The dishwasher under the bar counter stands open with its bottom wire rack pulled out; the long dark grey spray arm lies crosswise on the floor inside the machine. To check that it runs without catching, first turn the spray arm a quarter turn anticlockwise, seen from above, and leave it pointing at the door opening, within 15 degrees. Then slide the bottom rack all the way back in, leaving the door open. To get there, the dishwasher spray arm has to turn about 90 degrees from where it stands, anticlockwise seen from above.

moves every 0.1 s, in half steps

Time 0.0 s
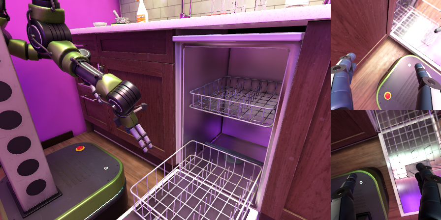C523 R471594402521595525564506423126t500425646i512574647m488574647e405500411 L421573474555583497492502400126t500575645i512426647m488426647e319499455

hold
R504500499 L496496503502502500500
R508500498502502498500 L489492508508504498500
R519502494501504494500 L477484519516508499500
R531504492502506489500 L465474528526512499500
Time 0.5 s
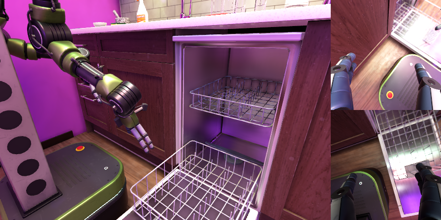C523 R472594402522594525563506422126t500425646i512574647m488574647e406500411 L419572476555583499490506401126t500575645i512426647m488426647e318499454

R545504489501506485500 L457466538533516499500
R554504487502508481500 L451462541537516501500
R563506487501508477500 L450460543537518503500
R569506488499510478500 L450458543540518504500
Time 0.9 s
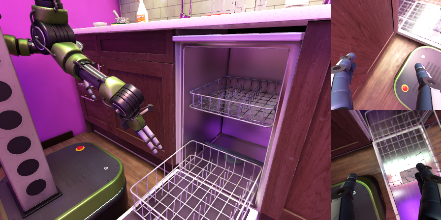C523 R482595400534591525559500420126t500425646i512574647m488574647e409501409 L411565483556582511480527406126t500575645i512426647m488426647e312496448

R571504489499508476500 L450458543540518504500
R573502489499508476500 L448458543538516506500
R572502491499508474500 L448456545538516508500
R572502493497508474500 L448456545538514508500
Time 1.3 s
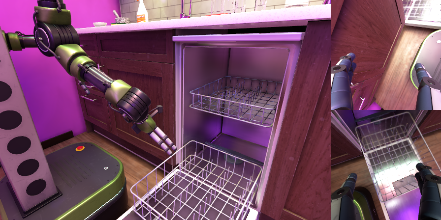C523 R495596398548585522555491417126t500425646i512574647m488574647e414502406 L401557491556580524468547418126t500575645i512426647m488426647e308492441

R572500493497508474500 L448456545539514510500
R573500495497506474500 L450456545539514510500
R573498495495506475500 L450456545539514512500
R571498498495506475500 L450456545539514512500
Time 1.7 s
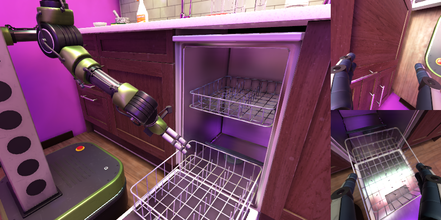C523 R509596397562577518549481415126t500425646i512574647m488574647e418503403 L392549500554575538458563435126t500575645i512426647m488426647e304488435

R571496500493506475500 L450456545540514514500
R571496500493506475500 L450456545540512514500
R571496500491504475500 L450458545538512517500
R567496500491504475500 L450458545538512517500
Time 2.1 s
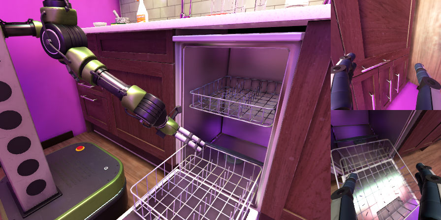C523 R523595397574567512542469414126t500425646i512574647m488574647e423504400 L383541508551569551447572455126t500575645i512426647m488426647e303483428

R562494502492504479500 L454458544538510517500
R552494504492504481500 L456460542536508517500
R541494502495502487500 L463466536530506514500
R527496501496502491500 L471474526523504512500
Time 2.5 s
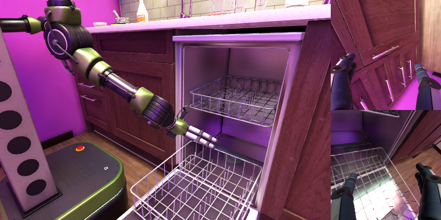C523 R533594397581558507536461415126t500425646i512574647m488574647e428504398 L375534516548562562437574475126t500575645i512426647m488426647e303480421

R516496501 L483486516514504507500
L491494508
L496498503502500502500
R500500500
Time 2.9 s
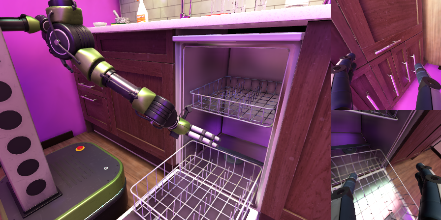C523 R535594397582556506534459415126t500425646i512574647m488574647e429504398 L373532518547560565434573481126t500575645i512426647m488426647e304479419

hold
hold
R500504500 L500506500
R500518500e500518500 L500520500e502518498
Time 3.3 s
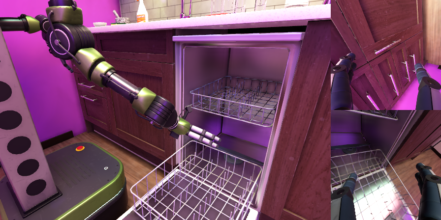C523 R535594397582556506534459415126t500425646i512574647m488574647e429504398 L373532518547560565434573481126t500575645i512426647m488426647e303479420

R500536500e500536500 L498538502e502536498
R498552500e500550500 L498552500e502550498
R498558500e504552499 L500558500e500552500
R500556500e504550499 L500556500e500550500
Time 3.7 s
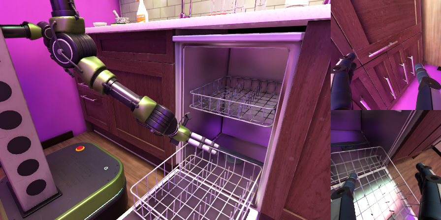C523 R535603397582556506534459415126t500425646i512574647m488574647e430511398 L373540518547560565434573481126t500575645i512426647m488426647e303486420

R500548500e500550500 L500548500e500548500
R500532500e490546502 L500534500e500544498
hold
hold
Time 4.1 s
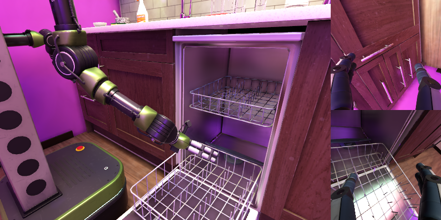C523 R535610397582556506534459415126t500425646i512574647m488574647e429519398 L373547518547560565434573480126t500575645i512426647m488426647e303494420

R500500500
hold
hold
L498500500
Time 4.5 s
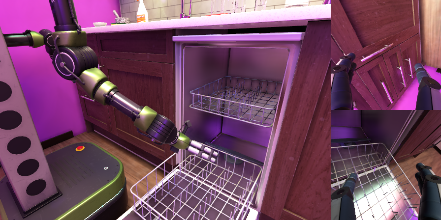C523 R535610397582556506534459415126t500425646i512574647m488574647e429519398 L373547518547560565434573481126t500575645i512426647m488426647e303494420

R500498500
L498502500
L500504500
Re492508502 L500508500e500508500
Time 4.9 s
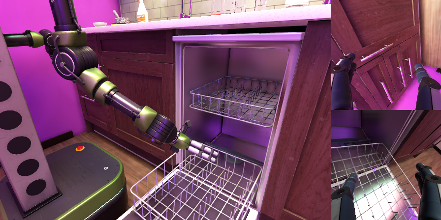C523 R535609397582556506534459415126t500425646i512574647m488574647e429519398 L373548518547560565434573480126t500575645i512426647m488426647e303494419

L500510500e500512500
Re489516504 L500512500e500516500
R500498500500500498500e487516505 L500514500e500516500
Re487520505 L500518500e500520500
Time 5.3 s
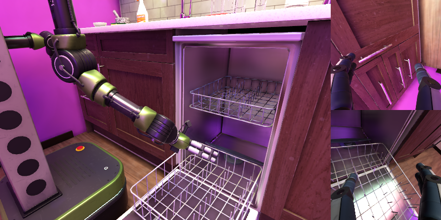C523 R535609397583556506534459415126t500425646i512574647m488574647e427522398 L373550518547560565434573480126t500575645i512426647m488426647e303496420

Re485522505 L500522500e502522498
Re485524505 L500524500e502524498
R500498500e485526505 L498526500e500526498
Re483528506 L498530500e500528500
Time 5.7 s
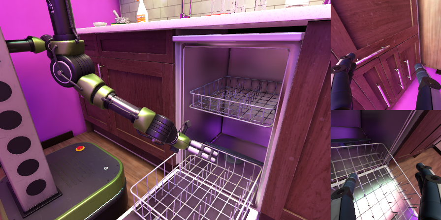C523 R535609397583556506534459416126t500425646i512574647m488574647e424526399 L373554518547560565434573480126t500575645i512426647m488426647e303501419

Re483530506 L500532500e500532500
Re483534506 L500534500e500534500
Re483536506 L500536500e500538500
Re483538506 L500538500e500540500
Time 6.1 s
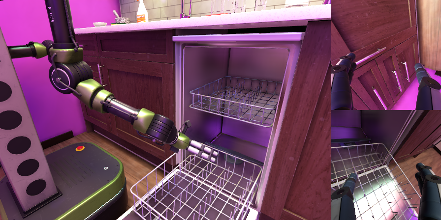C523 R535609397583556506534459416126t500425646i512574647m488574647e421532400 L373560518547560565434573480126t500575645i512426647m488426647e303507419

R500498500e483540506 L500540500e500542500
Re483542506 L500542500e500544500
Re483544506 L500544500e502544500
Re485544505 L500546500e502546498
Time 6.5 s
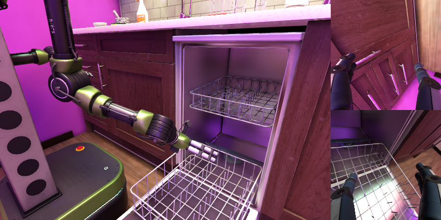C523 R535609397583556506534459416126t500425646i512574647m488574647e418539401 L373568518547560565434573480126t500575645i512426647m488426647e303515420

Re485546505 L500548500e502548500
Re487548505 L500550500e500550500
Re487548505 L500552500e500550500
Re488548502 L500552500e500550500
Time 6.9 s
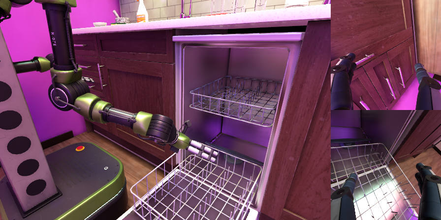C523 R535609397583556506534459416126t500425646i512574647m488574647e415548402 L373577518547560565434573480126t500575645i512426647m488426647e303524420

Re488548502 L500554500e502550500
Re490548502 L500554500e502550500
Re492548502 L498554500e502550500
Re494548501 L498556500e502550500
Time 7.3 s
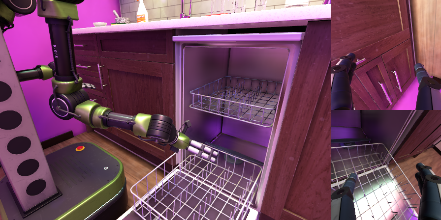C523 R535609397583556506534459416126t500425646i512574647m488574647e413556402 L373587518547560565434573481126t500575645i512426647m488426647e303533420

Re494548501 L500554500e500550500
Re496548501 L500550500e500550500
R500498500e496548501 L500548500e500550500
Re498550500 L500550500e500550500
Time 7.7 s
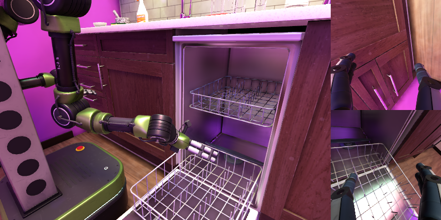C523 R535609397583556506534459416126t500425646i512574647m488574647e412565403 L373596518547560565434573481126t500575645i512426647m488426647e303542420

Re500550500 L500552500e500550500
Re500550500 L500550500e500550500
Re502550500 L500548500e500548498
Re504550499 L500548500e500548498
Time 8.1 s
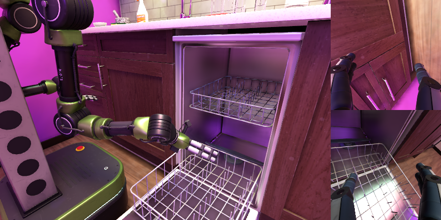C523 R535609397583556506534459416126t500425646i512574647m488574647e412574403 L373606518547560565434573481126t500575645i512426647m488426647e303551420

Re504550499 L500548500e500548500
Re506550499 L500548500e500548500
Re506550499 L500546500e500548500
R500500502e508550498 L500548500e500548500
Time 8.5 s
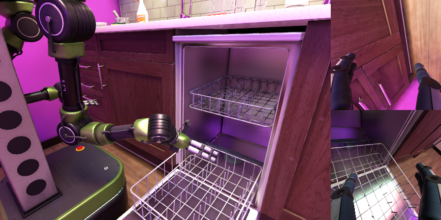C523 R535609397583556506534459416126t500425646i512574647m488574647e413583402 L373614518547560565434573481126t500575645i512426647m488426647e303560420

Re510550498 L500548500e500548498
Re512550498 L500550500e500548498
Re514550497 L500550500e500548498
Re514550497 L500548500e500548500
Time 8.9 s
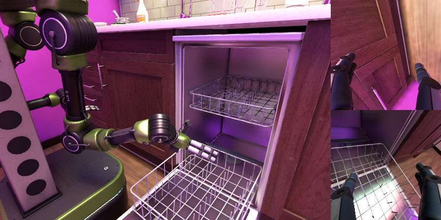C523 R535609397583556506534458416126t500425646i512574647m488574647e415592402 L373623518547560565434573481126t500575645i512426647m488426647e303569420

Re516550497 L500546500e500548498
Re515552495 L500544500e500548498
R500500500e519552494 L500542500e500548498
Re521552494 L500540500e500548498
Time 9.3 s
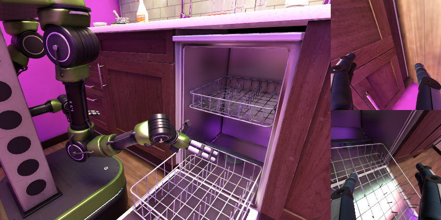C523 R535609397583556506534458416126t500425646i512574647m488574647e418602401 L373632518547560565434573481126t500575645i512426647m488426647e303577420

Re521550494 L500538500e500548498
Re519544494 L500538500e500542498
R500500500e519538494 L500534500e500536498
Re517534494 L500532500e500532500
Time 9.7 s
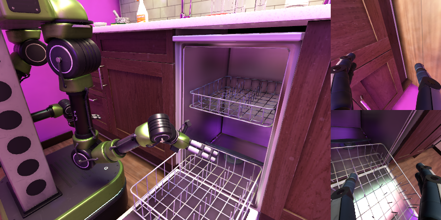C523 R535609397583556506534458416126t500425646i512574647m488574647e421610400 L373638518547560565434573480126t500575645i512426647m488426647e303585419

Re515530495 L500530500e500528500
Re513528495 L500528500e500526500
R500500500e514524497 L500524500e500524500
R500502500e512522498 L500522500e502522500
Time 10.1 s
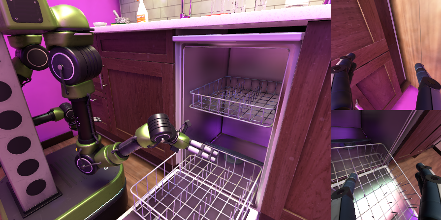C523 R535609397583556506534458416126t500425646i512574647m488574647e424615399 L373643518547560565434573480126t500575645i512426647m488426647e303590420

Re510520498 L500518500e502518498
L500516500e502516498
L500512500e500512500
L500510500e500508500
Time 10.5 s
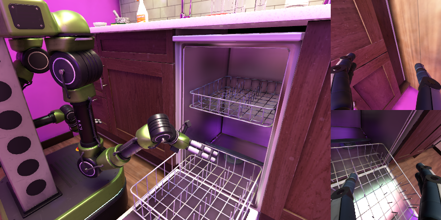C523 R535610397583556506534458416126t500425646i512574647m488574647e426618399 L373646518547560565434573480126t500575645i512426647m488426647e303593419

Le500506500
L500504500
hold
hold
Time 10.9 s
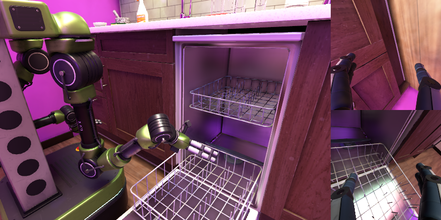C523 R535609397583556506534458416126t500425646i512574647m488574647e426619399 L373647518547560565434573481126t500575645i512426647m488426647e303594420

R511506512502500500500
R526512525506498499500
R547522548508496500500
R565530566510494500500
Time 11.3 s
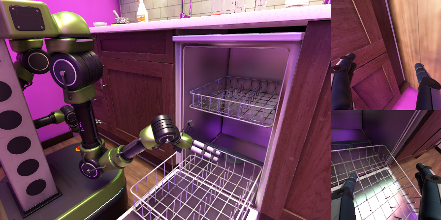C523 R539612401583556508535461415126t500425646i512574647m488574647e428619398 L373647518547560565434573480126t500575645i512426647m488426647e303594420

R576536580512494500500
R579538588514496497500
R580538590514496497500
R580540590512496500500
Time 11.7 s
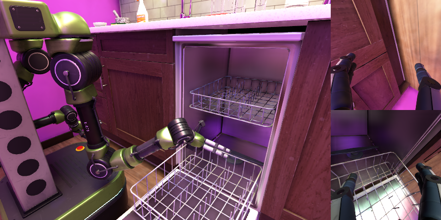C523 R554618416583554515537467413126t500425646i512574647m488574647e436619397 L373647518547560565434573480126t500575645i512426647m488426647e303594420

R580540590512496500500
R578540592512496500500
R576540592512496500500
R576542592510496500500
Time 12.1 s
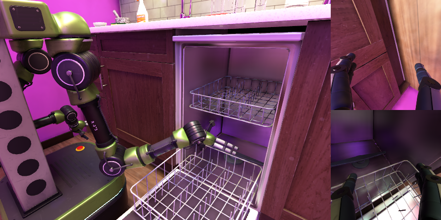C523 R568626433582553520539474412126t500425646i512574647m488574647e447617399 L373647518547560565434573480126t500575645i512426647m488426647e303594420

R574542593510498500500
R574544593508498500500
R572546593507498503500
R570548594507498503500
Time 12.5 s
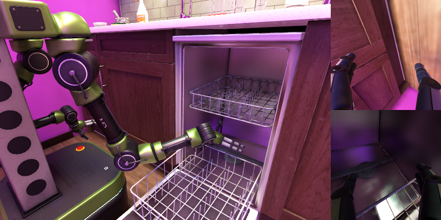C523 R582634450581553524540478411126t500425646i512574647m488574647e460614404 L373647518547560565434573480126t500575645i512426647m488426647e303594420

R567548594505498505500
R565550595501498506500
R561556596497498507500
R554564593495498507500
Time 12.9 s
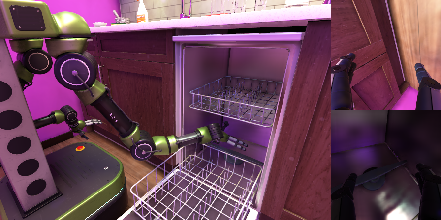C523 R594644468579556525542481411126t500425646i512574647m488574647e475606412 L373647518547560565434573480126t500575645i512426647m488426647e303594420

R542570585493498507500
R532574577489498508500
R513574565485498507500
R496572550481498508500
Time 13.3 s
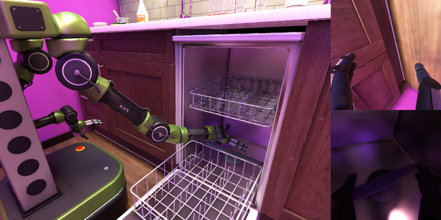C523 R600658482576561523544478413126t500425646i512574647m488574647e490593423 L373647518547560565434573480126t500575645i512426647m488426647e303594420

R481564528477494509500
R476540505476484513500
R474518483475476517500
R475500466473472518500
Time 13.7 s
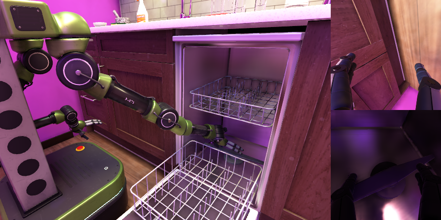C523 R597667485570569520553469421126t500425646i512574647m488574647e497582428 L373647518547560565434573480126t500575645i512426647m488426647e303594420

R475492456471474516500
R478486452465478509500
R483482448464484503500
R489480447463490497500
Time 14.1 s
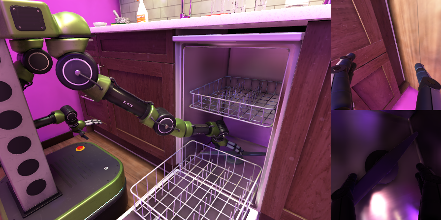C523 R592666476562577515566459437126t500425646i512574647m488574647e493588425 L373647518547560565434573480126t500575645i512426647m488426647e303594420

R497480445462494494500
R506480448463500491500
R510480451467504488500
R513480454474508485500
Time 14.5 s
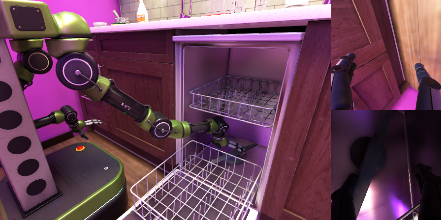C523 R593662466566575499564443449126t500425645i512574647m488574647e490592424 L373647518547560565434573480126t500575645i512426647m488426647e303594420

R509480463483510485500
R503478483493508487500
R493480497498506490500
R495486503
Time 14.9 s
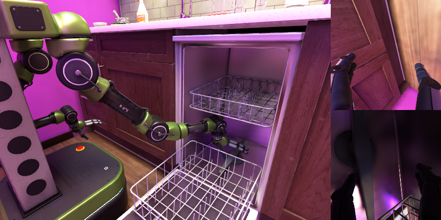C523 R594659462571569490557434450126t500425645i512574647m488574647e486595424 L373647518547560565434573480126t500575645i512426647m488426647e303594420

R496492503
hold
hold
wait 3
R498496500
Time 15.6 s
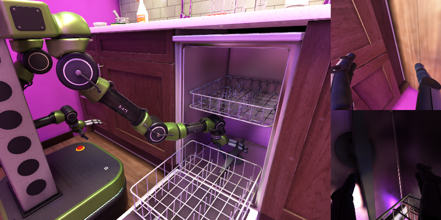C523 R593658462572569490556434450126t500425645i512574647m488574647e485596424 L373647518547560565434573480126t500575645i512426647m488426647e303594420

hold
hold
hold
R502494502505504497500
R505490505511508494500
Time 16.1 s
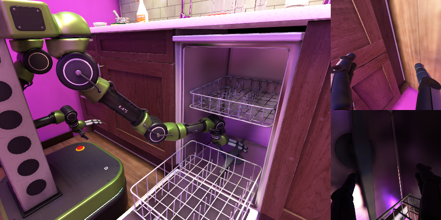C523 R594658462573568490555434448126t500425645i512574647m488574647e485596423 L373647518547560565434573480126t500575645i512426647m488426647e303594420

R508484509518514488500
R510478510525518483500
R510474510530520479500
R510470508532520479500
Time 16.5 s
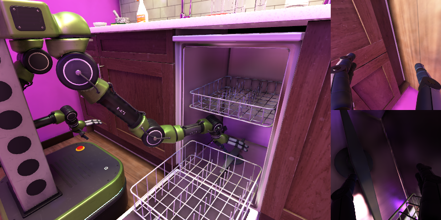C523 R596654464578562492541439433126t500425645i512574647m488574647e482599422 L373647518547560565434573480126t500575645i512426647m488426647e303594420

R507466503532520479500
R504464497534520479500
R498462490534522479500
R492458481534522479500
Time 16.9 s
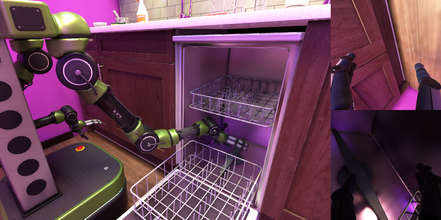C523 R596647464584553493524451416126t500425645i512574647m488574647e476604419 L373647518547560565434573480126t500575645i512426647m488426647e303594420

R485452468535520481500
R479448455535520481500
R466446436533522483500
R453446420534522487500
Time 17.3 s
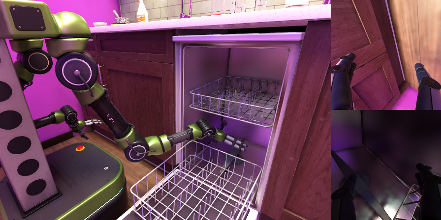C523 R592638455588546492508468405126t500425645i512574647m488574647e465611412 L373647518547560565434573480126t500575645i512426647m488426647e303594420

R444450407531522490500
R439454400525520493500
R436462397522518496500
R431468396520518500500
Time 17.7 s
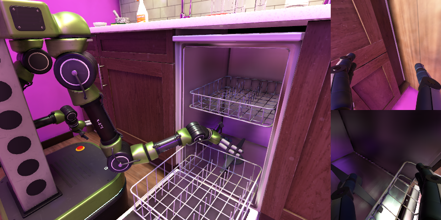C523 R581630437589544489495484401126t500425645i512574647m488574647e450617404 L373647518547560565434573480126t500575645i512426647m488426647e303594420

R429474396516516501500
R429476396515516503500
R428478398513516503500
R428480398513516503500
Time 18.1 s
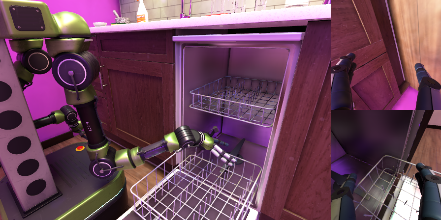C523 R568626418587547485486494401126t500425645i512574647m488574647e435619399 L373647518547560565434573480126t500575645i512426647m488426647e303594420

R424484399511518506500
R424486399511518506500
R422488402511518506500
R421490402511518506500
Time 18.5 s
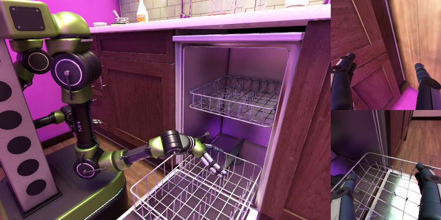C523 R554624399583552480476501403126t500425645i512574647m488574647e422619398 L373647518547560565434573480126t500575645i512426647m488426647e303594420

R419492402511518506500
R417494405509520506500
R415498407509522506500
R413500408511522506500
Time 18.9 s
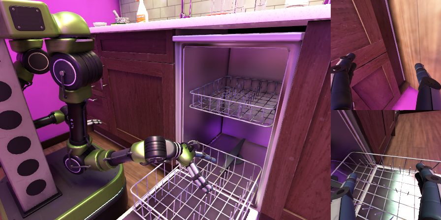C523 R538623382578556474464507407126t500425645i512574647m488574647e410617403 L373647518547560565434573480126t500575645i512426647m488426647e303594420

R412504410511524506500
R410508412513524505500
R407514417513526505500
R406520419515528503500
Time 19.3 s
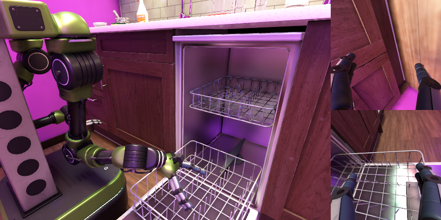C523 R521624367573561468451514414126t500425645i512574647m488574647e403614414 L373647518547560565434573480126t500575645i512426647m488426647e303594420

R407532425519530502500
R411548435525532501500
R431566453528528498500
R454578475532524497500
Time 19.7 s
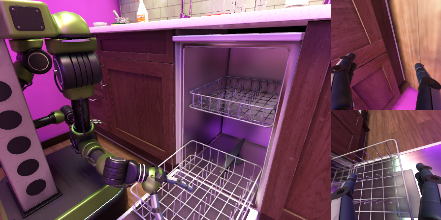C523 R507633356567566466437527427126t500425645i512574647m488574647e404611428 L373647518547560565434573480126t500575645i512426647m488426647e303594420

R486570501530512498500
R511554524527502501500
R527530541521494502500
R535512552515488503500
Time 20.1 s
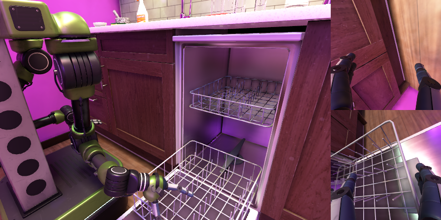C523 R508642361567571476436538434126t500425645i512574647m488574647e404611428 L373647518547560565434573480126t500575645i512426647m488426647e303594420

R541500561511484504500
R548498572509482504500
R556498582507480503500
R562498593509478502500m500497501
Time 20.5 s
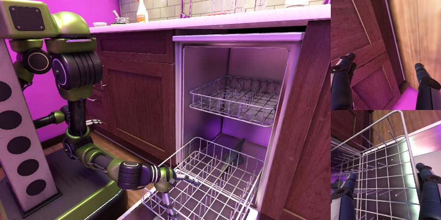C523 R517642374567573488443540429126t500425645i512574647m488576646e400612420 L373647518547560565434573480126t500575645i512426647m488426647e303594420

R567498598507476503500
R568498602507476503500m500496502
R570498602504478501500m500495502
R570500602502480500500
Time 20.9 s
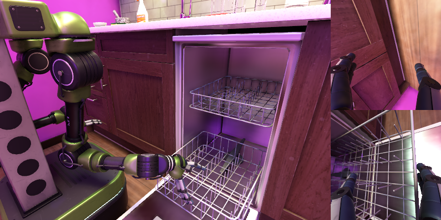C523 R530642393566575499452541422126t500425645i512574647m488576646e402615408 L373647518547560565434573480126t500575645i512426647m488426647e303594420

R572500602500482498500m500495502
R572500602497484495500m500495502
R572498602496488491500
R574498601494488489500
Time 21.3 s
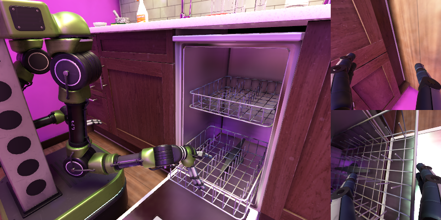C523 R543642411568573503461540417126t500425645i512574646m488574647e411617399 L373647518547560565434573480126t500575645i512426647m488426647e303594420

R574498601494490489500
R576496599496490489500
R576496599496492489500
R575496597496494489500
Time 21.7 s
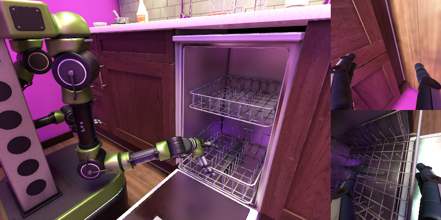C523 R557642429573568504468539414126t500425645i512574646m488574647e424619397 L373647518547560565434573480126t500575645i512426647m488426647e303594420

R570498592493494487500
R564498583493496487500
R553498567496496489500
R542498553496498491500
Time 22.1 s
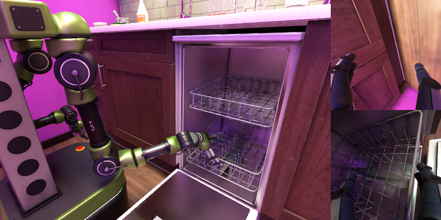C523 R569642444577563503472538412126t500425645i512574646m488573647e437619400 L373647518547560565434573480126t500575645i512426647m488426647e303594420

R525498534
R515498521499500496500
R508498511m500497501
Ri500497501
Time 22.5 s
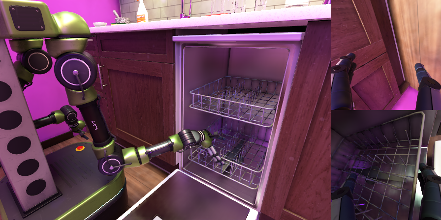C523 R571642447579562501472537412126t500425645i512578645m488578645e441618402 L373647518547560565434573480126t500575645i512426647m488426647e303594420

R503498504i500495502m500492503
Ri500494503
Ri500493503m500490504
R500498500i500492503m500489504
R492498491i500491504m500488505
R481496477i500490504m500488505
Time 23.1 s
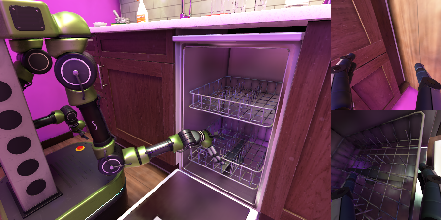C523 R571642446578562501472537411126t500425645i512577646m488576646e441618402 L373647518547560565434573480126t500575645i512426647m488426647e303594420

R462494457m500489504
R446490436i500496501
R432486420i500503499m500503499
R427478413i500505498m500507498
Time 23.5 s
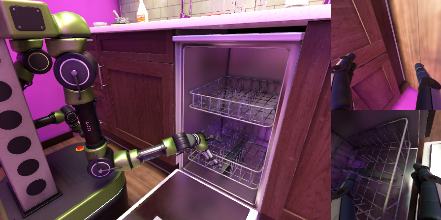C523 R563640437579562502473538411126t500425645i512569648m488566649e430619398 L373647518547560565434573480126t500575645i512426647m488426647e303594420

R426472411m500507497
R429466413
R429460415m500502499
R432454416498500500500
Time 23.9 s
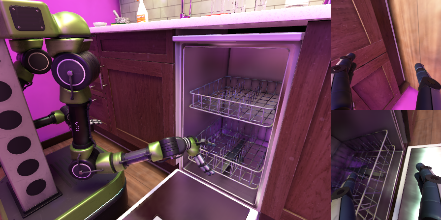C523 R549635421579561503473538412126t500425645i512574647m488573647e415618397 L373647518547560565434573481126t500575645i512426647m488426647e303594420

R435452422
R440452429
R454460444
R468472462
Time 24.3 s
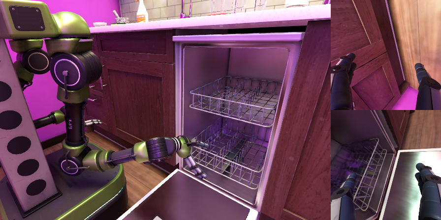C523 R538626408579561503474538411126t500425645i512574647m488574647e406616401 L373647518547560565434573480126t500575645i512426647m488426647e303594420

R483486479
R494494491
hold
hold
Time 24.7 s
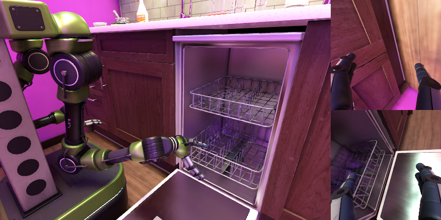C523 R536624405579561502473538411126t500425645i512574647m488574647e405616402 L373647518547560565434573480126t500575645i512426647m488426647e303594420

hold
hold
hold
R500502500
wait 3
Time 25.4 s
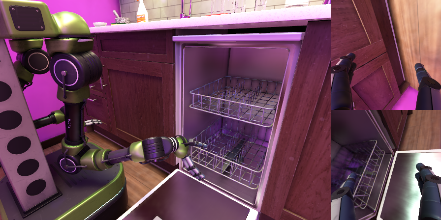C523 R536624405579561502473538411126t500425645i512574647m488574647e405616402 L373647518547560565434573480126t500575645i512426647m488426647e303594420

hold
hold
hold
hold
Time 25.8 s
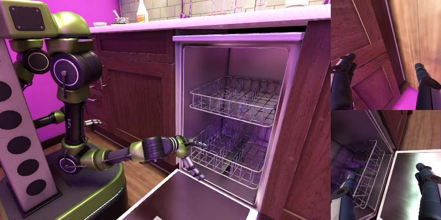C523 R536624405579562502473538411126t500425645i512574647m488574647e405616402 L373647518547560565434573480126t500575645i512426647m488426647e303594420

hold
hold
hold
hold
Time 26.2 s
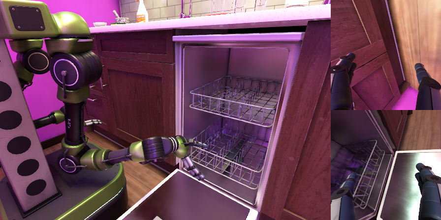C523 R536624405579562502473538411126t500425645i512574647m488574647e405616402 L373647518547560565434573480126t500575645i512426647m488426647e303594420

done
